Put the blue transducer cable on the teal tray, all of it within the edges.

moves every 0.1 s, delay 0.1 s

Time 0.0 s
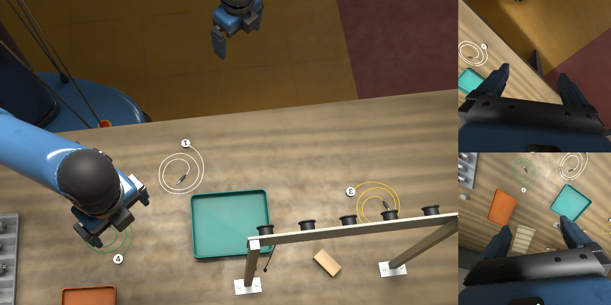C569 R450740311500600500572500570094e385707349 L502770420500600500572500570094e431733448

hold
B501503495
B504510484
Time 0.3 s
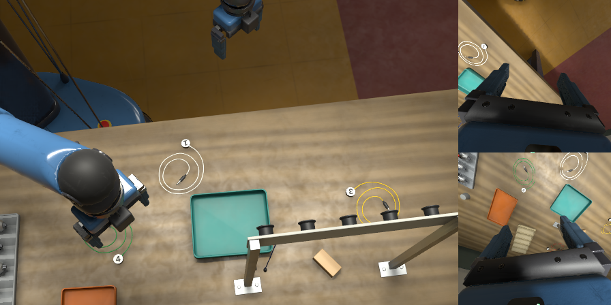C569 R450740311500600500572500570094e385707349 L502770420500600500572500570094e431733448

B509519469
B513527454
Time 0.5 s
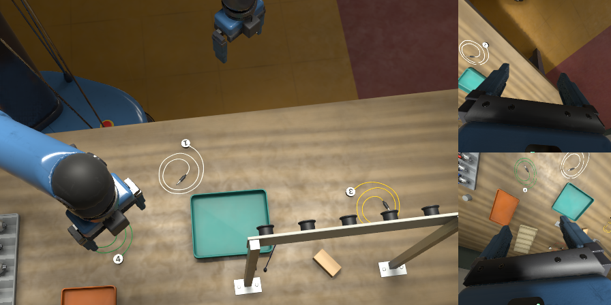C569 R448740309500600500574500567094e385707349 L504770416500600500574500567094e433733447

B516533443
L503502500 B519538436
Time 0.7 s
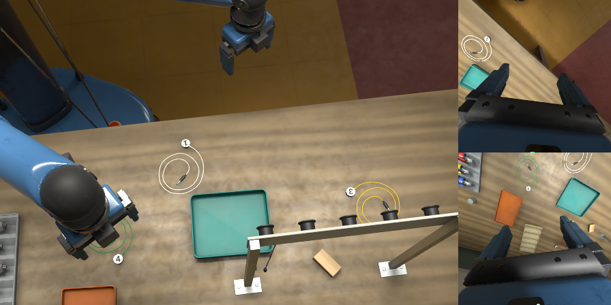C569 R445740304500600500579500561094e385707349 L509770406500600500579500561094e439733443

B520540433
B519538434
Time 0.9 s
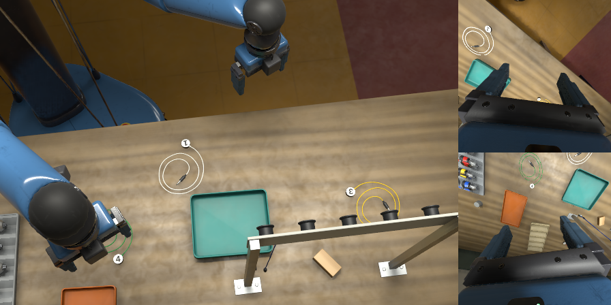C569 R441740298500600500585500553094e385707349 L515770393500600500585500553094e449733437

B517535438
R497499500 B515530447
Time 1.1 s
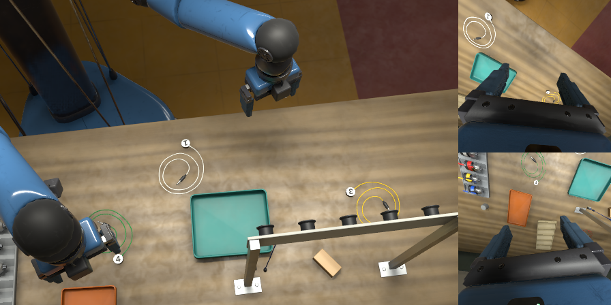C569 R436740292500600500590500544094e385707349 L519771380500600500590500544094e457733430

B511523460
B507515474
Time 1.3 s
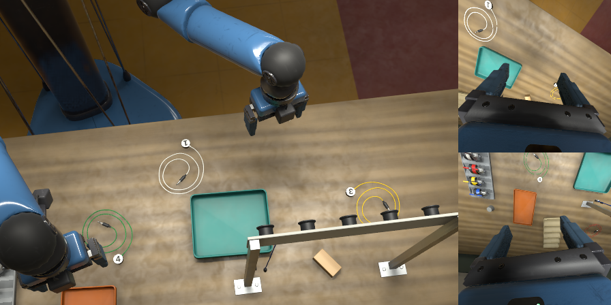C569 R431740288500600500593500537094e385707349 L521771369500600500593500537094e464732424

B503507489
hold
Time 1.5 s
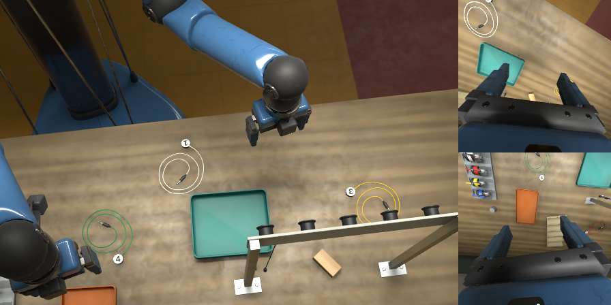C569 R429740287500600500594500534094e385707349 L522771365500600500594500534094e467732420

hold
hold
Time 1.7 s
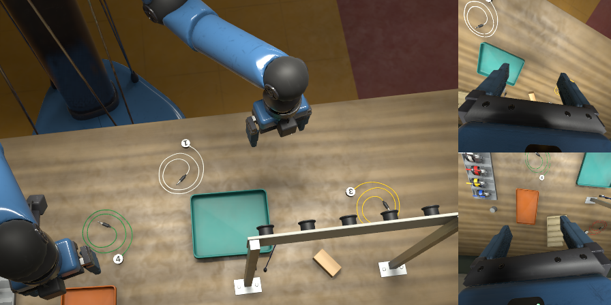C569 R429740287500600500594500534094e385707349 L522771365500600500594500534094e468732420

hold
hold
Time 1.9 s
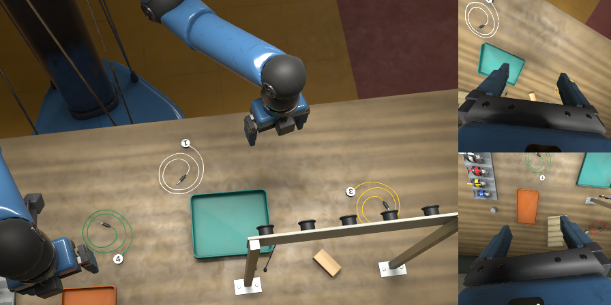C569 R428740287500600500594500534094e385707349 L521770365500600500594500534094e467733420

L501497493496502500500
L500493486491504500500
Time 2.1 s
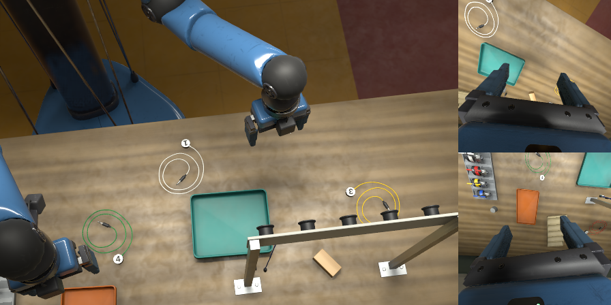C569 R429740287500600500594500534094e385707349 L521770364500600499594500534094e467733420

L499489481488505499500
L498487478486506499500
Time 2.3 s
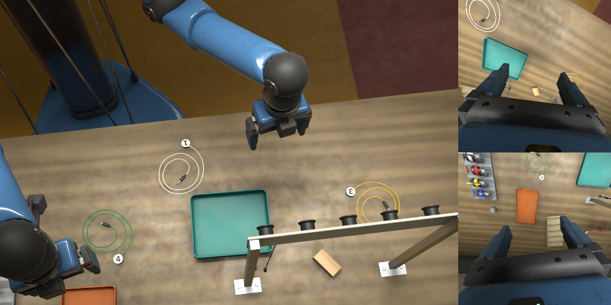C569 R429740287500600500594500534094e385707349 L522768361500600491595503530094e468733420

L498487476485506499500
L499487476484506499500
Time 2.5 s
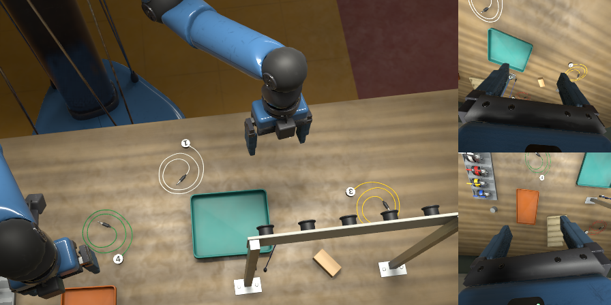C569 R429740287500600500594500534094e385707349 L521765355500598480597505525094e467733421

L499487476484507500500
L499487476484507500460
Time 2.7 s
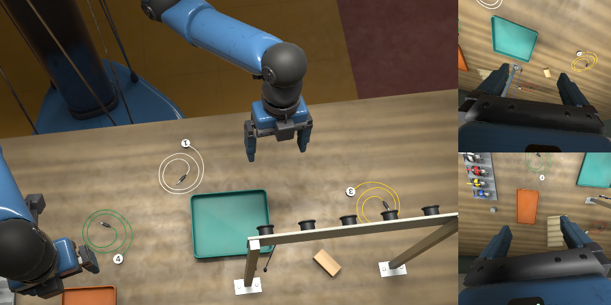C569 R429740287500600500594500534094e385707349 L521763350500595469598507520094e467733421

L499486476484507499460
L499486477485506499460
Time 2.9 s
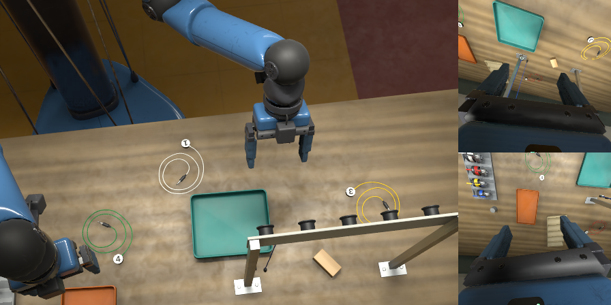C569 R429740287500600500594500534094e385707349 L521760344498590457599509513094e467733421

L499486476485506499500
L498486476484507499467
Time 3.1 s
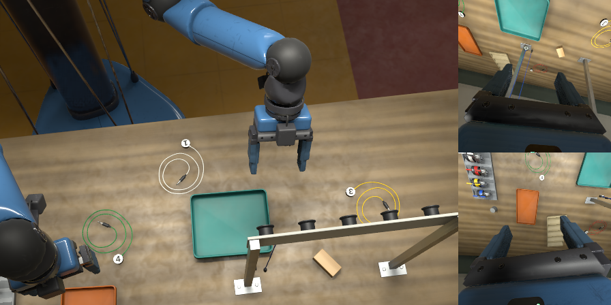C569 R429740287500600500594500534094e385707349 L521757339496585447599509507076e468733422

L498485477484507499500
L498486477484506499500
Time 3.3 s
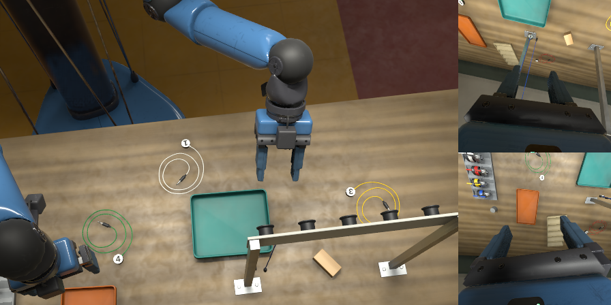C569 R429740287500600500594500534094e385707349 L520753334494578438600509501054e468733422

L498487477484506500500
L497488477485507500500
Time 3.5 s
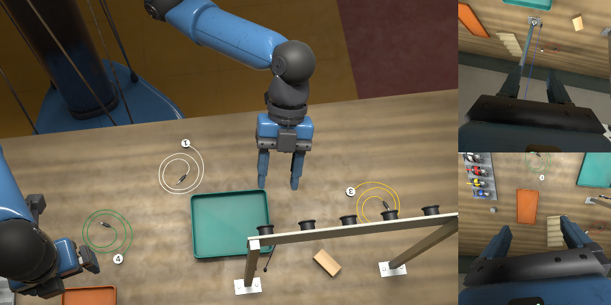C569 R429740287500600500594500534094e385707349 L520750328491570429600508495050e468733422

L496490476485507499500
L495493476484507499500
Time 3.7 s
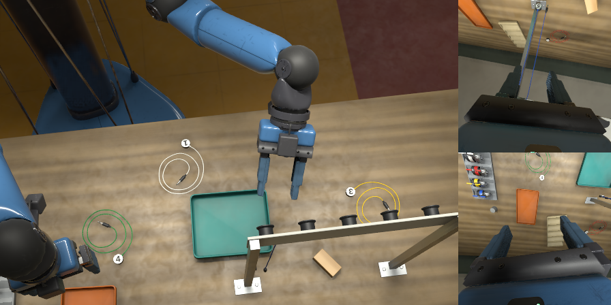C569 R429740287500600500594500534094e385707349 L519748323487561422599507489050e469732421

L494496477484506499500
L493498478486506499500
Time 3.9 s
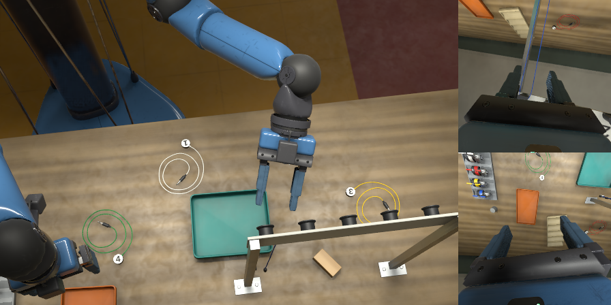C569 R429740287500600500594500534094e385707349 L518747319484554417599505484050e470732420

L494498482488505500500
L496498488491503500500
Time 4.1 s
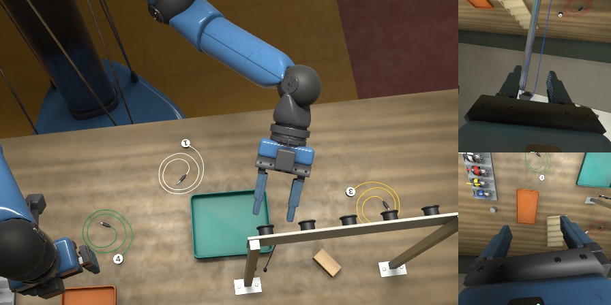C569 R429740287500600500594500534094e385707349 L516746313479543412598502478050e471731419

L498499494
hold
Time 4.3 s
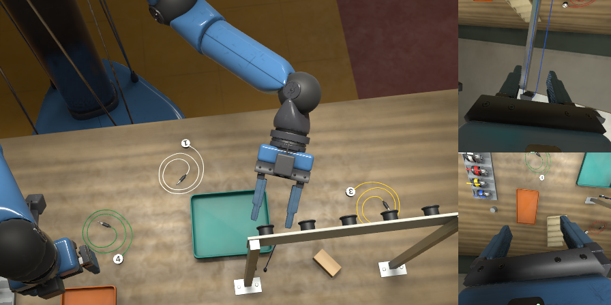C569 R429740287500600500594500534094e385707349 L516746310478538410597500476050e471731418

hold
hold
hold
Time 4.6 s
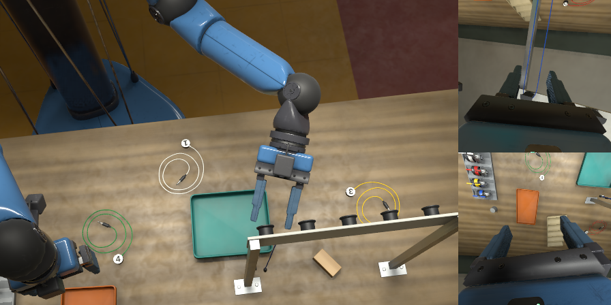C569 R429740287500600500594500534094e385707349 L516746310478538410597500476050e471731418

L498503492
L496507483
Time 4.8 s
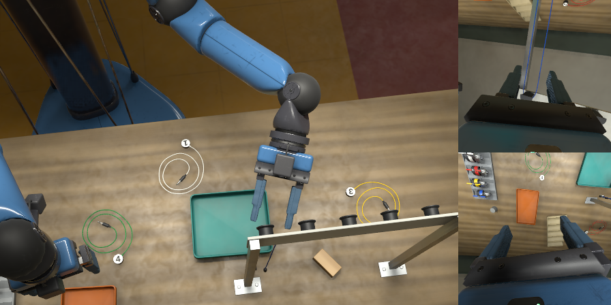C569 R429740287500600500594500534094e385707349 L516746310478538410597500476050e471731418

L495507481
L495507482
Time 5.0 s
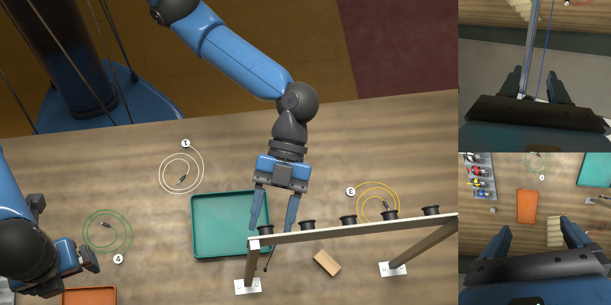C569 R429740287500600500594500534094e385707349 L515748306478538410597500476050e472730416

L496505485
L497504490500500500460
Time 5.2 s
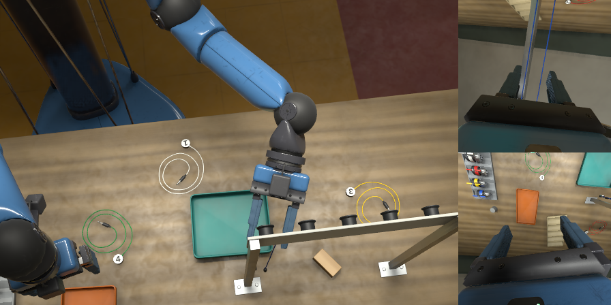C569 R429740287500600500594500534094e385707349 L514750302478538410597500476050e472729414

L499502495499500500460
L499501498500500500460
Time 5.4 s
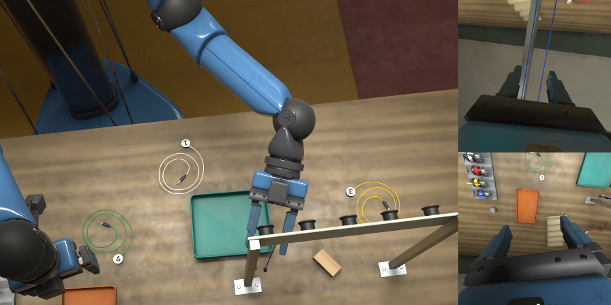C569 R429740287500600500594500534094e385707349 L513750300478538410597500476050e473729412

hold
L500499500500500500460
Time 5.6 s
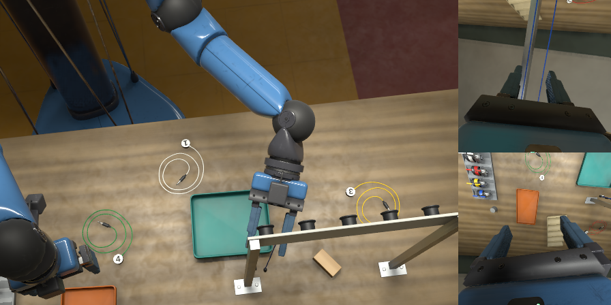C569 R429740287500600500594500534094e385707349 L513751299478538410597500476040e473729412

L500499500500500500467
hold
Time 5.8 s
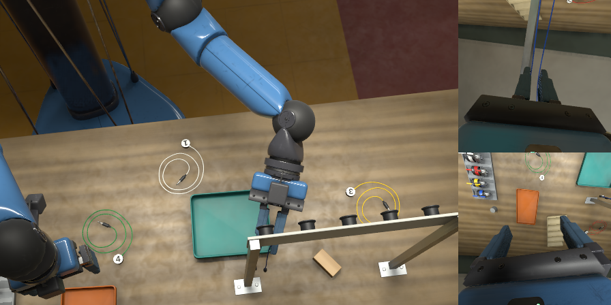C569 R429740287500600500594500534094e385707349 L513751299478538410597500476011e473729412

hold
hold
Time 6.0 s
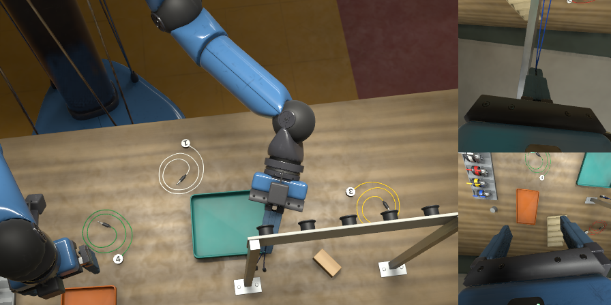C569 R429740287500600500594500534094e385707349 L513750299478538410597500476001e473728412

hold
hold
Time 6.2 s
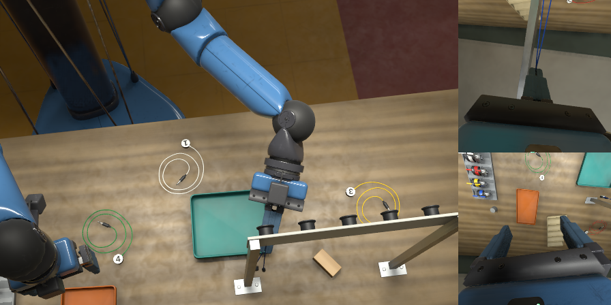C569 R429740287500600500594500534094e385707349 L513750299478538410597500476001e473728412

hold
hold
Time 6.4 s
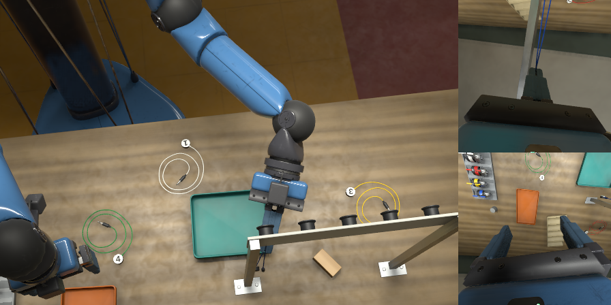C569 R429740287500600500594500534094e385707349 L513750299478538410597500476001e473728412

L503497506
L506493512
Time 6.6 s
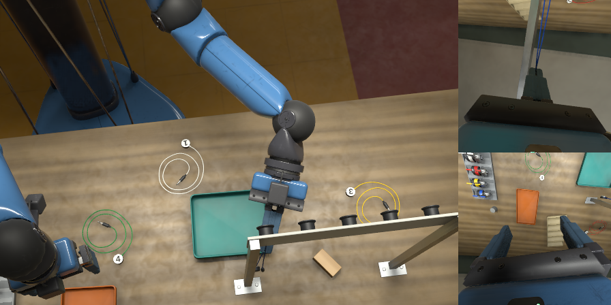C569 R429740287500600500594500534094e385707349 L513750299478538410597500476001e473728412

L508490515
L509488517
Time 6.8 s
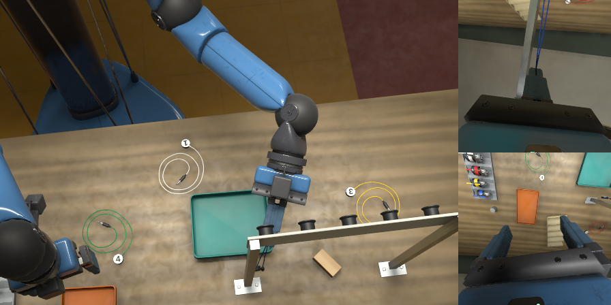C569 R429740287500600500594500534094e385707349 L515749303478538410597500476001e473729413

L508484516
L507482513
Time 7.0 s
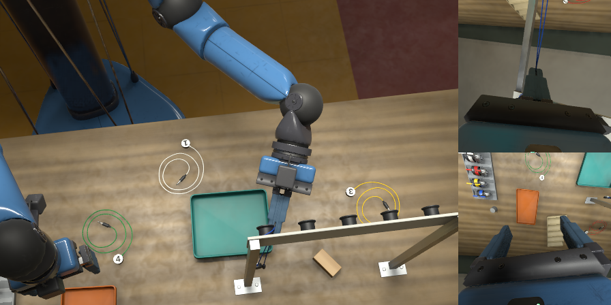C569 R429740287500600500594500534094e385707349 L517746306478538410597500476001e473730415

L504479509
L501478506
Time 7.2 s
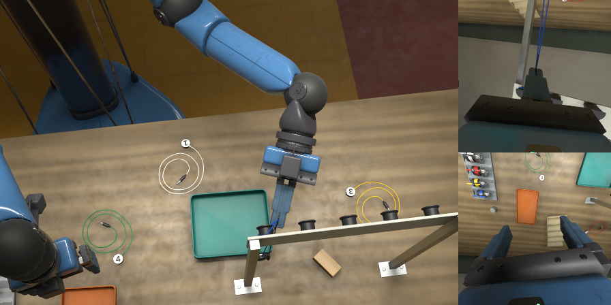C569 R429740287500600500594500534094e385707349 L518742309478538410597500476001e473730416

L494479503
L487482500
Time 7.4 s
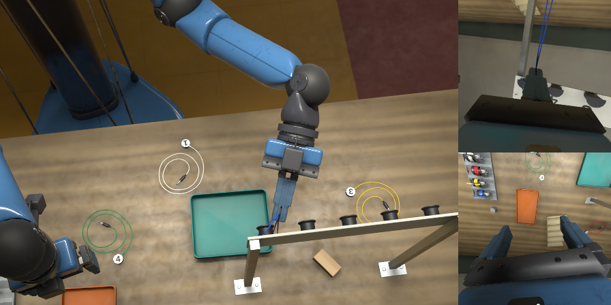C569 R429740287500600500594500534094e385707349 L519738310478538410597500476001e474730416

L480488498
L475495498
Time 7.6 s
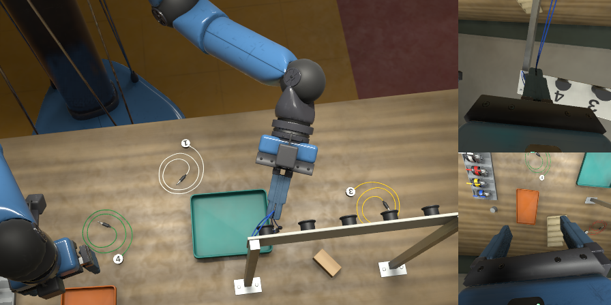C569 R429740287500600500594500534094e385707349 L515733310478538410597500476001e473730417

L473501500
L473504501500502499500
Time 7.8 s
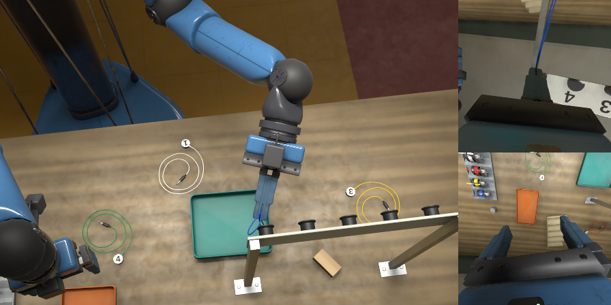C569 R429740287500600500594500534094e385707349 L509733309478538410597500476001e470731418

L475507503502506498500
L478509504504509498500
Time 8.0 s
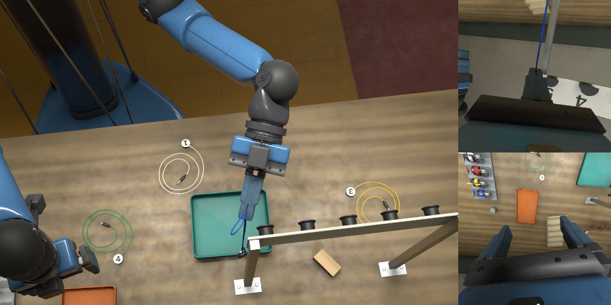C569 R429740287500600500594500534094e385707349 L503734310476539411597499474001e466733420

L480511504505512498500
L480512505506514497500
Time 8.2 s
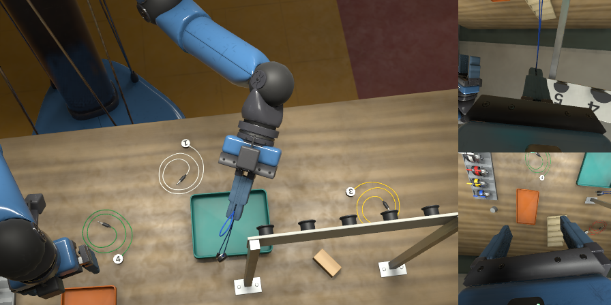C569 R429740287500600500594500534094e385707349 L499736311472541413595499469001e465733420

L479512505506515497500
L478512505507515497500
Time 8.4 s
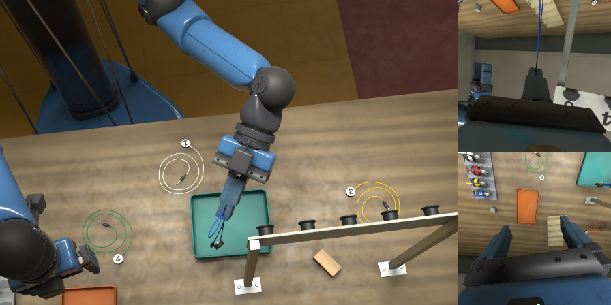C569 R429740287500600500594500534094e385707349 L494739312462547420590498456001e466732418

L481510505506513497500
L484509505505511497500
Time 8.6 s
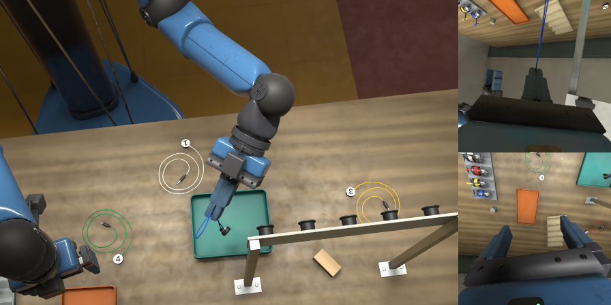C569 R429740287500600500594500534094e385707349 L489742313455552427585499447001e467732416

L486507504504510497500
L489506503504508498500
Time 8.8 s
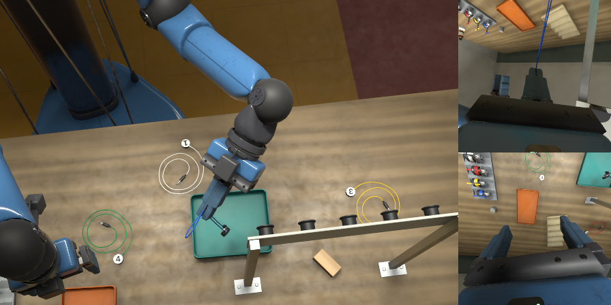C569 R429740287500600500594500534094e385707349 L485744314450555433580499440001e467731415

L492505503503506499500
L494503502502504499500
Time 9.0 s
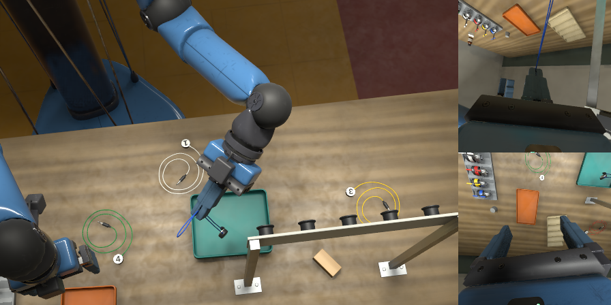C569 R429740287500600500594500534094e385707349 L483745314448558437576500436001e468731413

L496501501
L498500501500501500500
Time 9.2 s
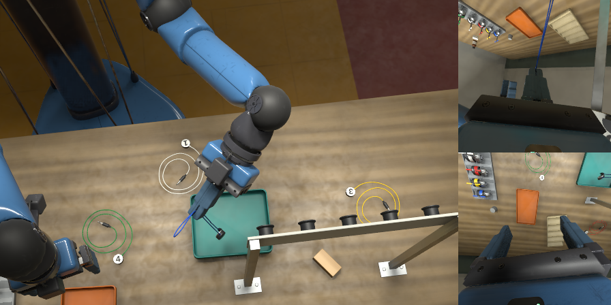C569 R429740287500600500594500534094e385707349 L482746315447559439575500434001e468730413

hold
hold
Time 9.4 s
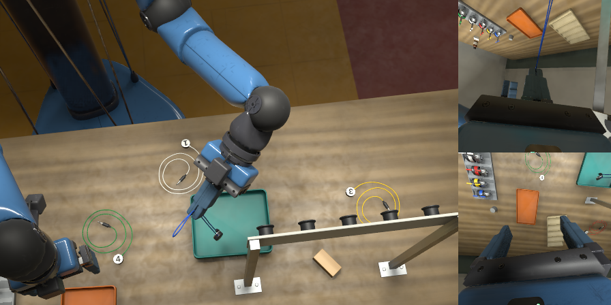C569 R429740287500600500594500534094e385707349 L482746315446559440574500433001e468730413

hold
hold
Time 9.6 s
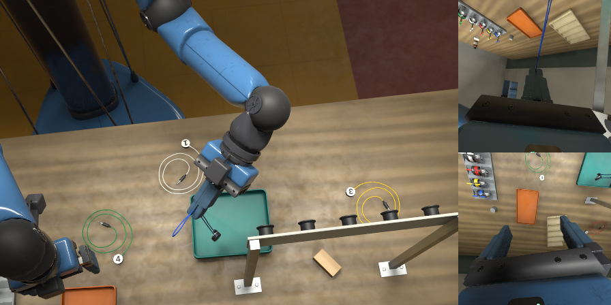C569 R429740287500600500594500534094e385707349 L482746315446559440574500433001e468730413

hold
hold
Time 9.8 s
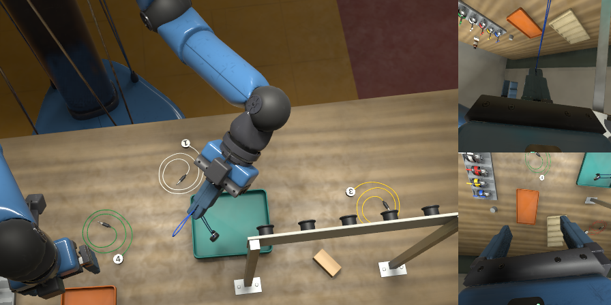C569 R429740287500600500594500534094e385707349 L482746315446559440574500433001e468730413

hold
hold
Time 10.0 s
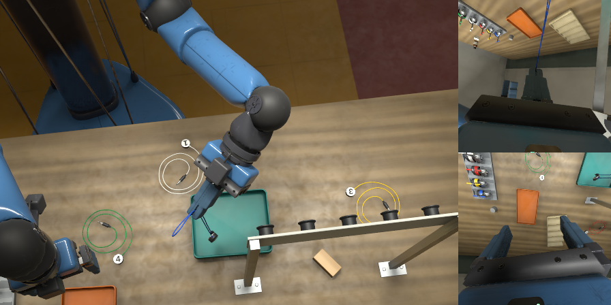C569 R429740287500600500594500534094e385707349 L482746315446559440575500433001e468730413

hold
hold
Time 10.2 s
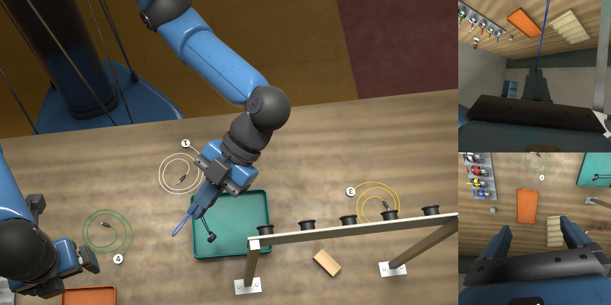C569 R429740287500600500594500534094e385707349 L482746315446559440575500433001e468730413

hold
hold
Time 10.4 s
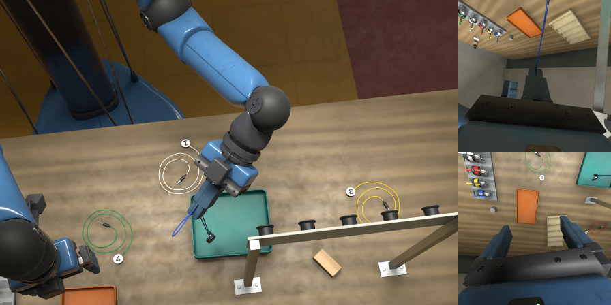C569 R429740287500600500594500534094e385707349 L482746315446559440575500433001e468730413

hold
hold
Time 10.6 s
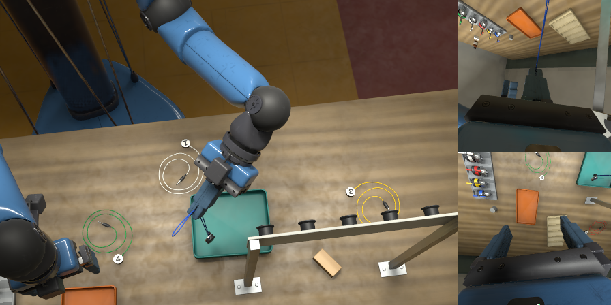C569 R429740287500600500594500534094e385707349 L482746315446559440575500433001e468730413

hold
hold
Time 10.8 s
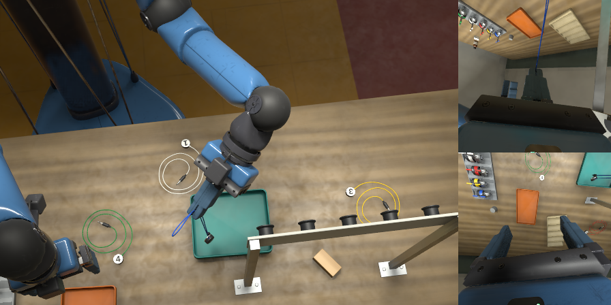C569 R429740287500600500594500534094e385707349 L482746315446559440575500433001e468730413

hold
hold
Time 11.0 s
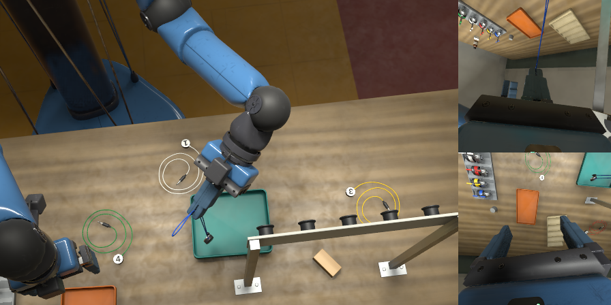C569 R429740287500600500594500534094e385707349 L482746315446559440575500433001e468730413

hold
hold
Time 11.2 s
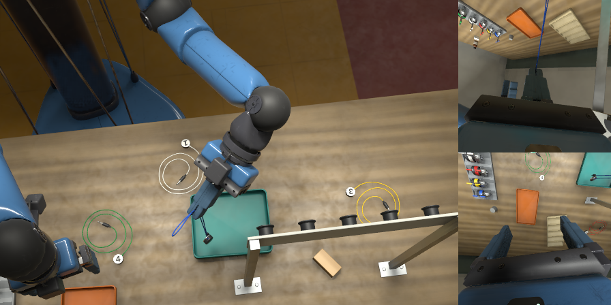C569 R429740287500600500594500534094e385707349 L482746315446559440575500433001e468730413

hold
hold
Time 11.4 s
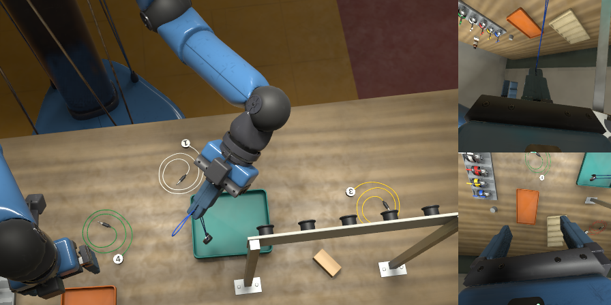C569 R429740287500600500594500534094e385707349 L482746315446559440575500433001e468730413

hold
L500503500502500499500
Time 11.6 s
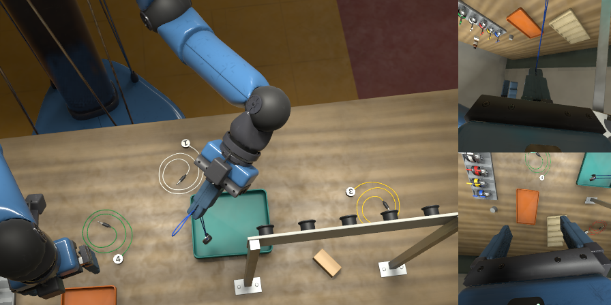C569 R429740287500600500594500534094e385707349 L482746315446559440575500433001e468730413

L500506500503500498500
L500511500503500497500
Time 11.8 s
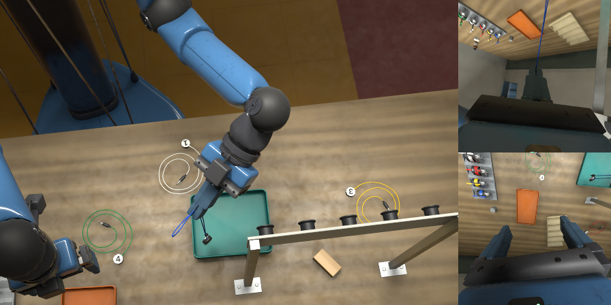C569 R429740287500600500594500534094e385707349 L482747315447560441574500433001e468730413

L501517501503500497500
L502521502503500497500
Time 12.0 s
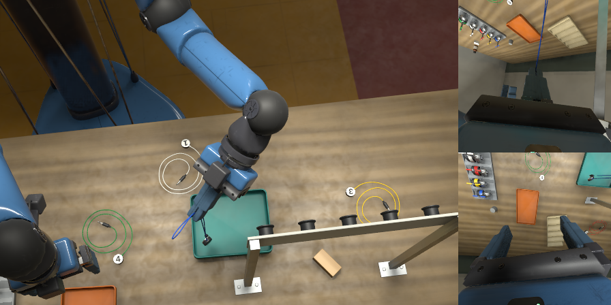C569 R429740287500600500594500534094e385707349 L482750315448563442574500433001e468730412

L504523503503501497500
L509524507504501496500
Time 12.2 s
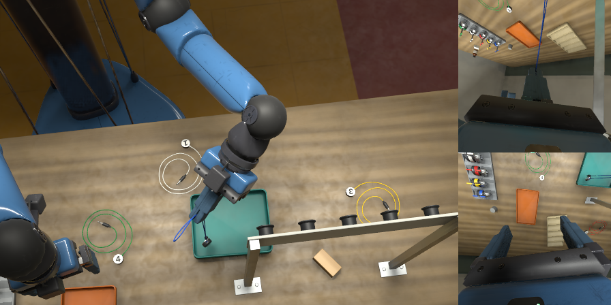C569 R429740287500600500594500534094e385707349 L483755315449565444574500433001e467730412

L515524511504501496500
L520524515504501496500
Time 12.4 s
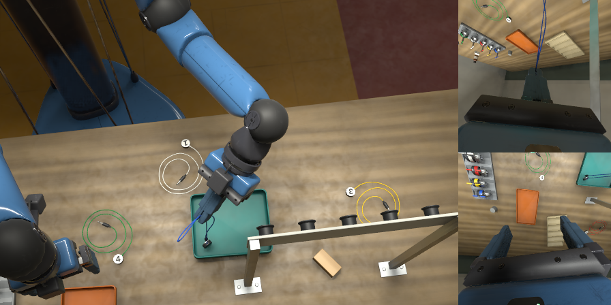C569 R429740287500600500594500534094e385707349 L485760317451569446574500432001e467730413

L523523517504501496500
L524524518504501496500
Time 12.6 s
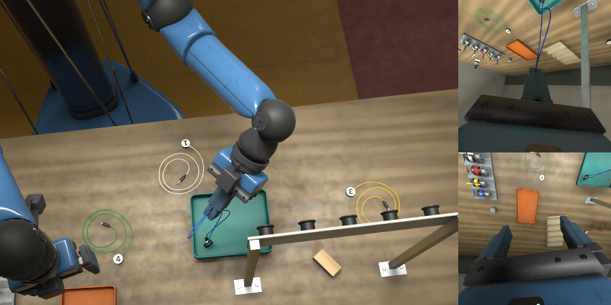C569 R429740287500600500594500534094e385707349 L490766321452571449573500432001e468730413

L523524519504501496500
L521524518504501496500
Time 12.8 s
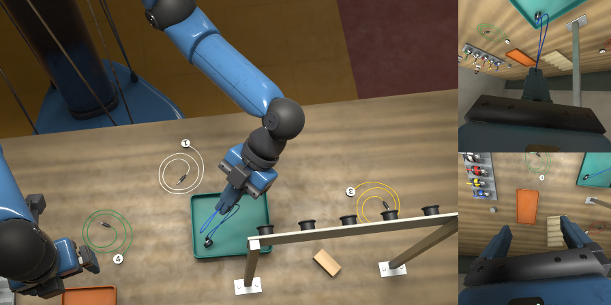C569 R429740287500600500594500534094e385707349 L494770324453573451573500431001e470730414

L520524517504501496500
L518523516504501496500
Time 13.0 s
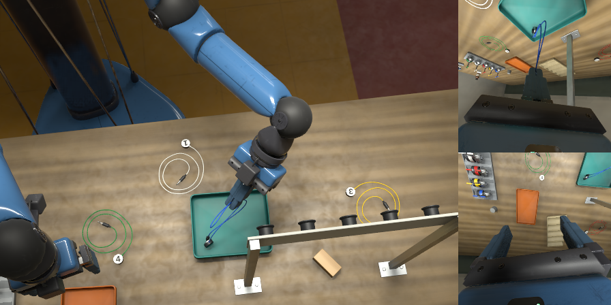C569 R429740287500600500594500534094e385707349 L500777329455577454572500430001e471730414

L516524515504501496500
L512524512504501495500
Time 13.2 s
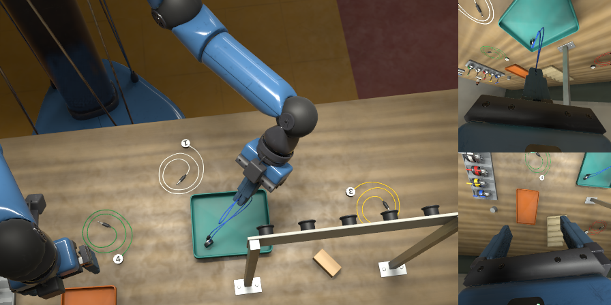C569 R429740287500600500594500534094e385707349 L504782332457579457571500430001e473729414

L508523509505501495500
L503524506505501496500
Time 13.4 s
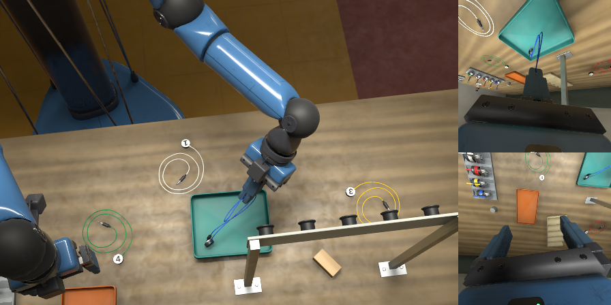C569 R429740287500600500594500534094e385707349 L506788335460582460570500429001e474729414

L498524503504501496500
L493523499503501496500
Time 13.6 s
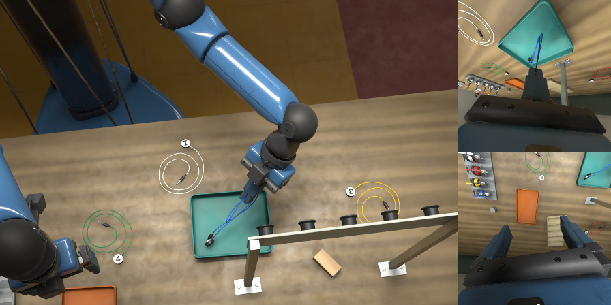C569 R429740287500600500594500534094e385707349 L507793336462585463570501428001e474729414

L488523497503501496500
L484524494504501496500
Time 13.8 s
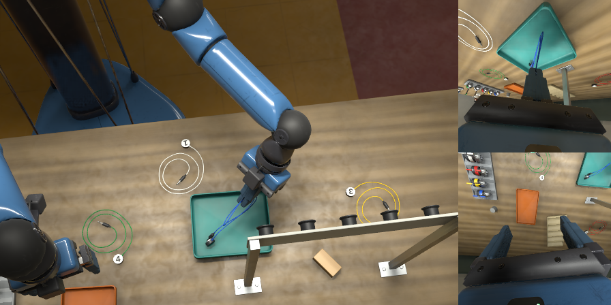C569 R429740287500600500594500534094e385707349 L505798335464587466569500428001e474729413

L483524493504501496500
L485522492503501496500
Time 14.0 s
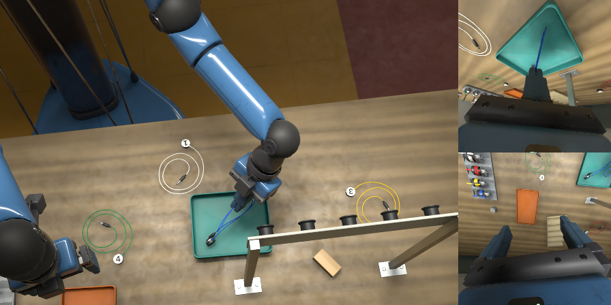C569 R429740287500600500594500534094e385707349 L501804334466589469568501427001e472729411

L488520494503501496500
L491518495503500497500
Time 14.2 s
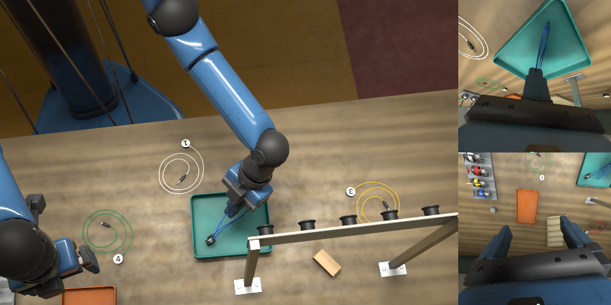C569 R429740287500600500594500534094e385707349 L498809332468590471568501426001e471728409

L493516495502500497500
L495513496502501497500
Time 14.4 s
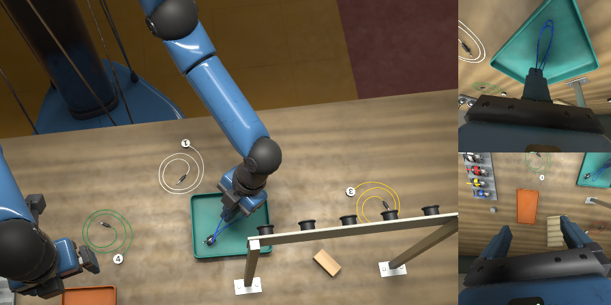C569 R429740287500600500594500534094e385707349 L496813331470592473568501426001e471727407

L496511497
L497508498
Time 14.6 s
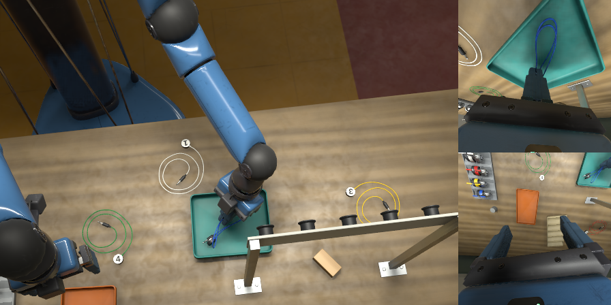C569 R429740287500600500594500534094e385707349 L495816330472593475567500426001e471726405

L498506499
hold
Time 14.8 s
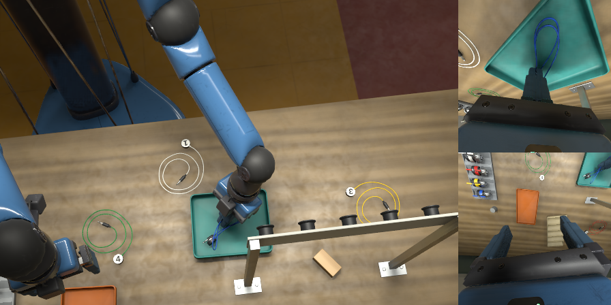C569 R429740287500600500594500534094e385707349 L494818330472593475567500426001e472725403

hold
hold
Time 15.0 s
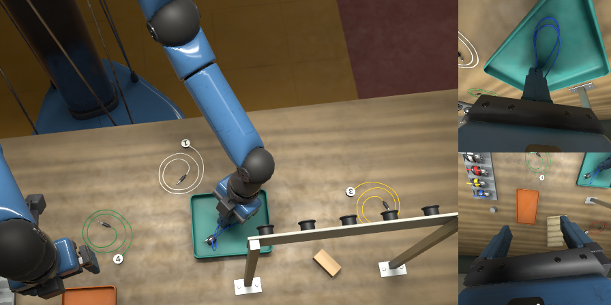C569 R429740287500600500594500534094e385707349 L494818329472593475567500426001e472725403

hold
L499500500
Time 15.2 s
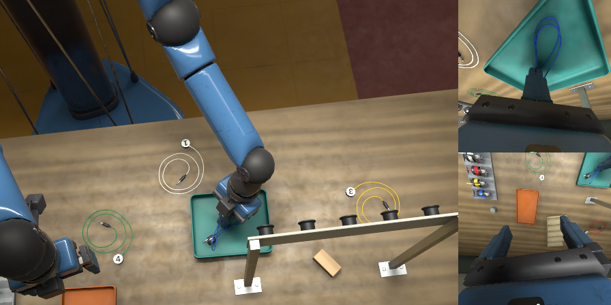C569 R429740287500600500594500534094e385707349 L494818329472593475567500426001e472725403

hold
hold
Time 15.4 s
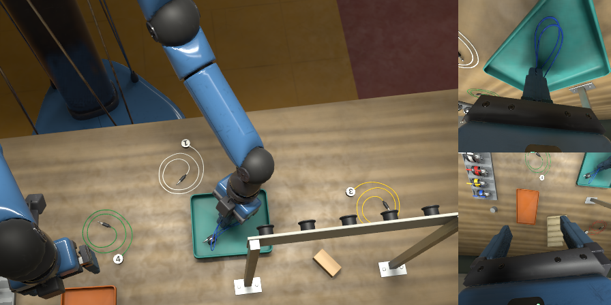C569 R429740287500600500594500534094e385707349 L494818329472593475567500426001e472725403

hold
hold
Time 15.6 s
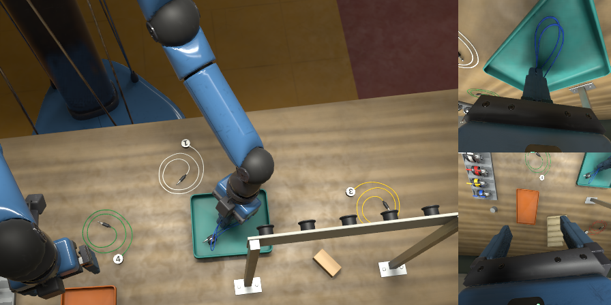C569 R429740287500600500594500534094e385707349 L494818329472593475567500426001e472725403

hold
hold
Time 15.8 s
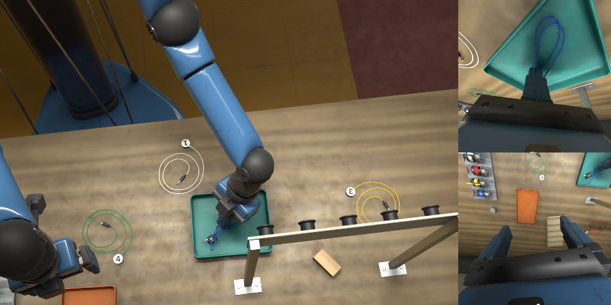C569 R429740287500600500594500534094e385707349 L494818329472593475567500426001e472725403

hold
hold
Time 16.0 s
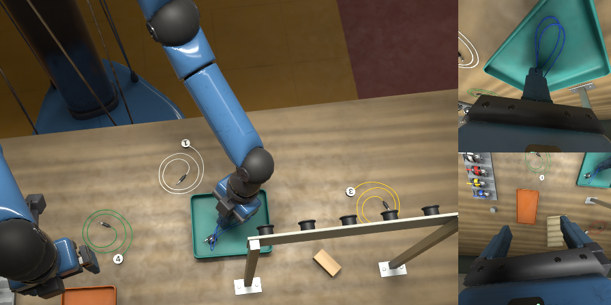C569 R429740287500600500594500534094e385707349 L494818329472593475567500426001e472725403

hold
hold
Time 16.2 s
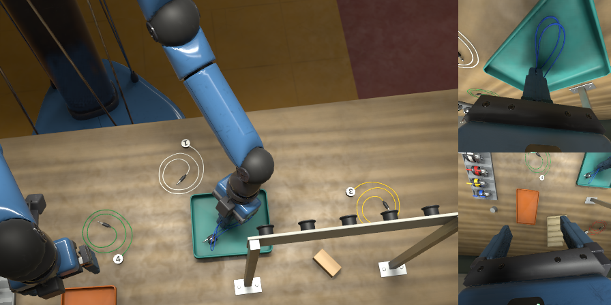C569 R429740287500600500594500534094e385707349 L494818329472593475567500426001e472725403

hold
hold
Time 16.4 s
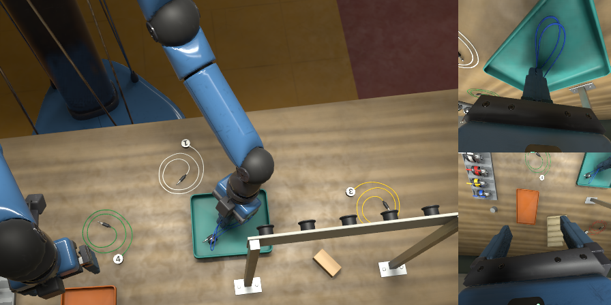C569 R429740287500600500594500534094e385707349 L494818329472593475567500426001e472725403

hold
hold
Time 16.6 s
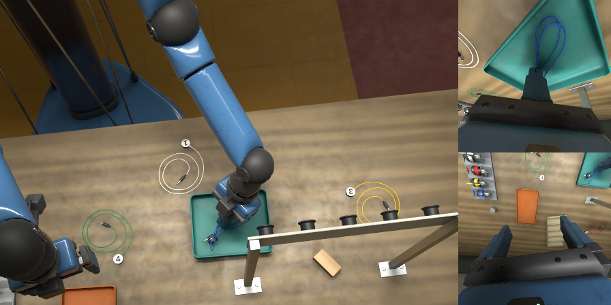C569 R429740287500600500594500534094e385707349 L494818329472593475567500426001e472725403

hold
hold
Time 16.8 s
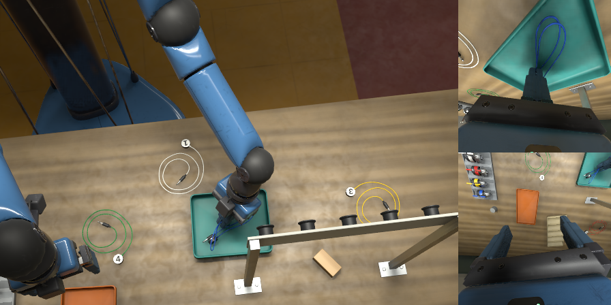C569 R429740287500600500594500534094e385707349 L494818329472593475567500426001e472725403

L500500500500500500521
hold
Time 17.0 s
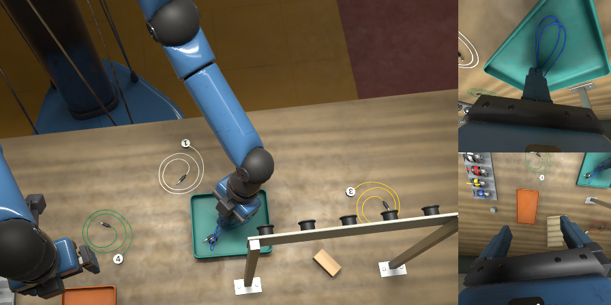C569 R429740287500600500594500534094e385707349 L494818329472593475567500426001e472725403

hold
L500499501
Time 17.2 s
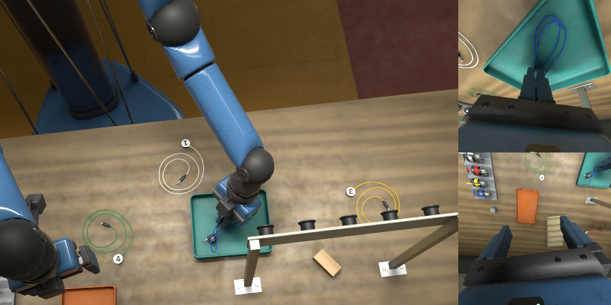C569 R429740287500600500594500534094e385707349 L494818329472593475567500426014e472725402

hold
L502493502
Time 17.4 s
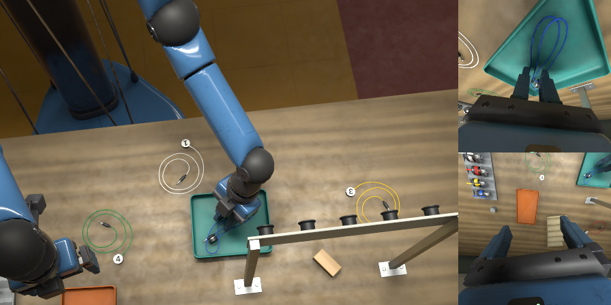C569 R429740287500600500594500534094e385707349 L494818329472593475567500426022e472725403

L505485504
L506481506
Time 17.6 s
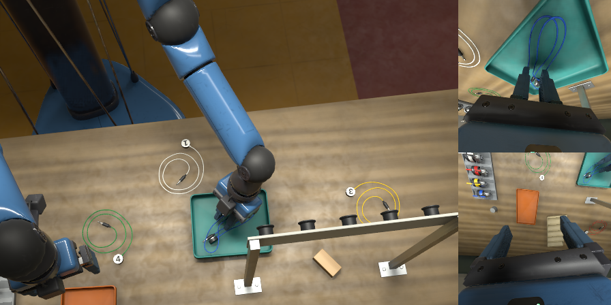C569 R429740287500600500594500534094e385707349 L495816330472593475567500426022e472726404

L506480507
L508479508
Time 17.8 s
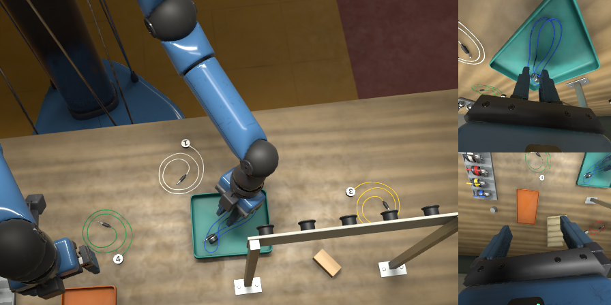C569 R429740287500600500594500534094e385707349 L496812331472593475567500426022e471727407

L510477509500500500540
L514474512500500500540
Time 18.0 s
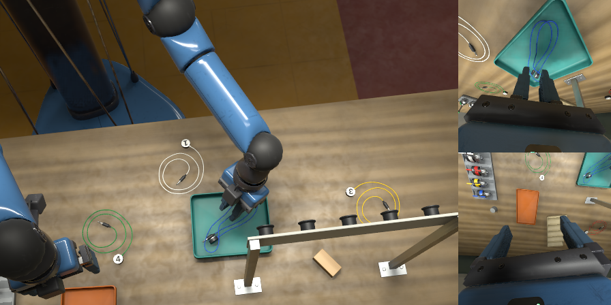C569 R429740287500600500594500534094e385707349 L498807333472593475567500426022e470729409

L517470515500500500540
L517470516501500500540
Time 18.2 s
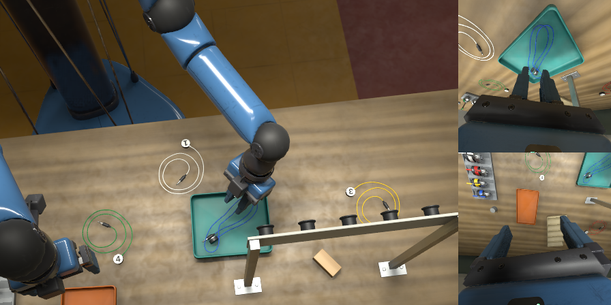C569 R429740287500600500594500534094e385707349 L502800336473593475567500426032e469730412

L516472515501500500540
L512479511500500500540
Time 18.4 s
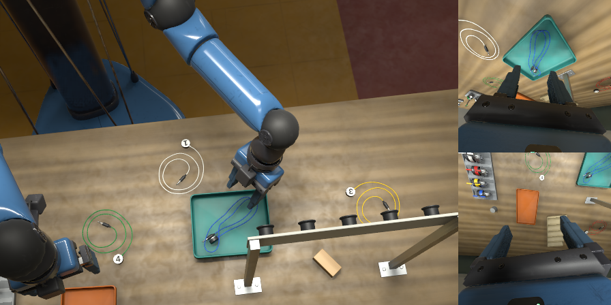C569 R429740287500600500594500534094e385707349 L505794340473593475567500426060e469730414

L508486508
L504492504
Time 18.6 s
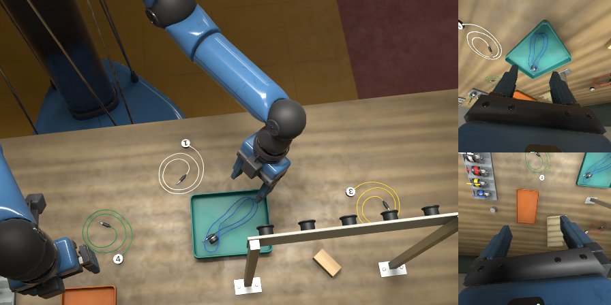C569 R429740287500600500594500534094e385707349 L508790342473593475568500426066e470731416

L502497501
hold
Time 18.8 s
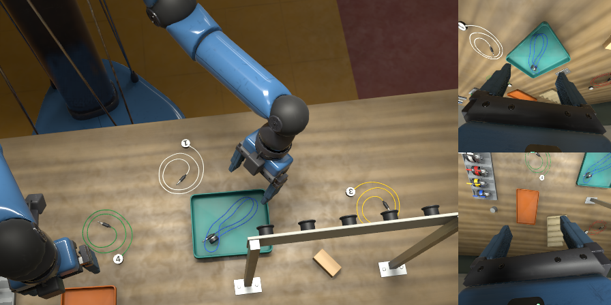C569 R429740287500600500594500534094e385707349 L509788343473593475567500426093e470731416

hold
hold
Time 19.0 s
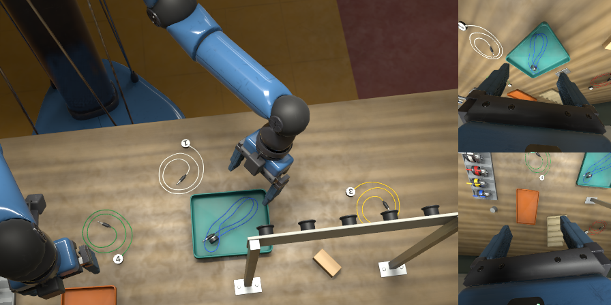C569 R429740287500600500594500534094e385707349 L509788343473593475567500426093e470731416

hold
hold
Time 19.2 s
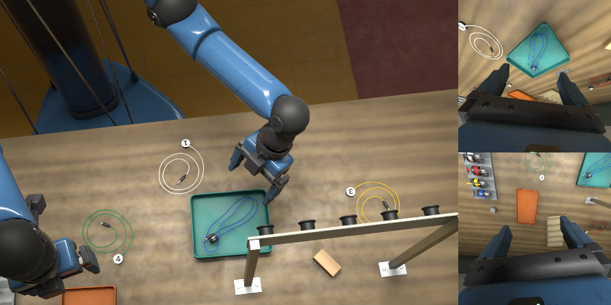C569 R429740287500600500594500534094e385707349 L509788343473593475567500426093e470731416

hold
hold
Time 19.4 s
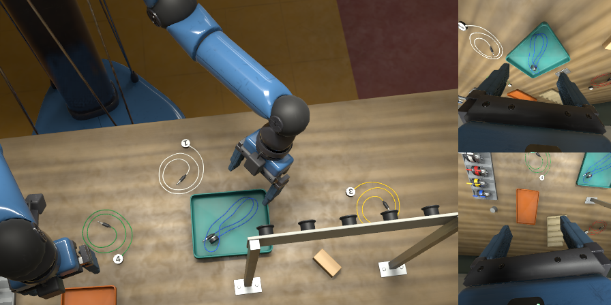C569 R429740287500600500594500534094e385707349 L509788343473593475567500426093e470731416

hold
hold
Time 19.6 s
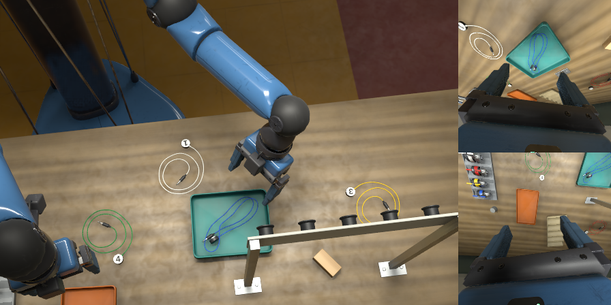C569 R429740287500600500594500534094e385707349 L509788343473593475567500426093e470731416

hold
hold
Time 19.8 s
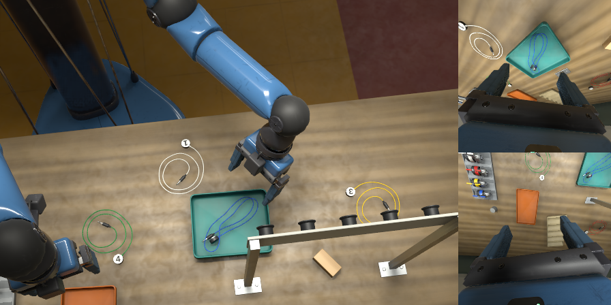C569 R429740287500600500594500534094e385707349 L509788343473593475567500426093e470731416

hold
hold
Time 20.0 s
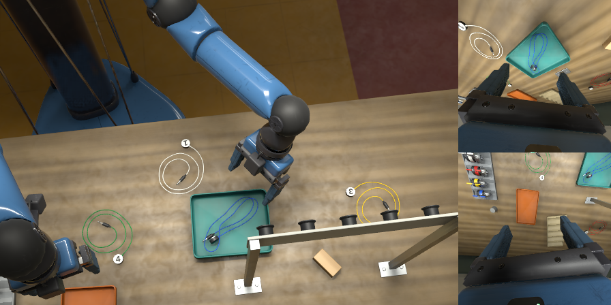C569 R429740287500600500594500534094e385707349 L509788343473593475567500426093e470731416

hold
hold
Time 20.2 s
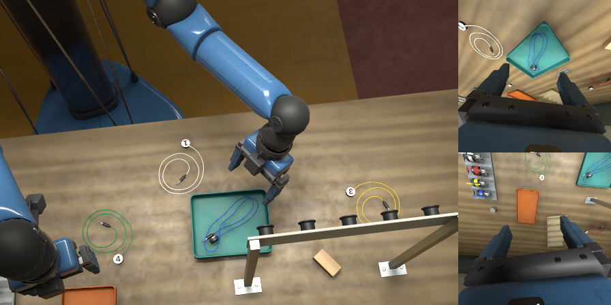C569 R429740287500600500594500534094e385707349 L509788343473593475567500426093e470731416

hold
hold
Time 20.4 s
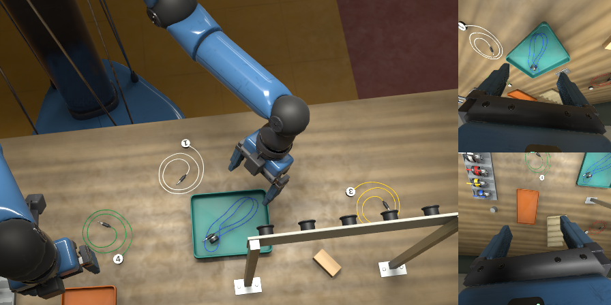C569 R429740287500600500594500534094e385707349 L509788343473593475567500426093e470731416

hold
hold
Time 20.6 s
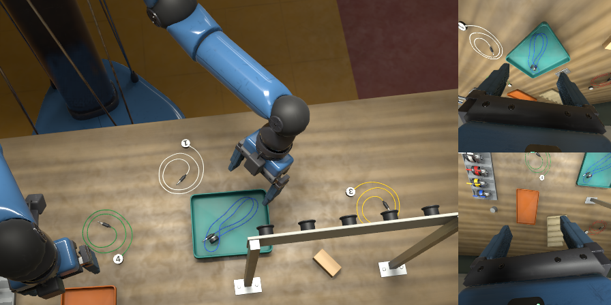C569 R429740287500600500594500534094e385707349 L509788343473593475567500426093e470731416

done
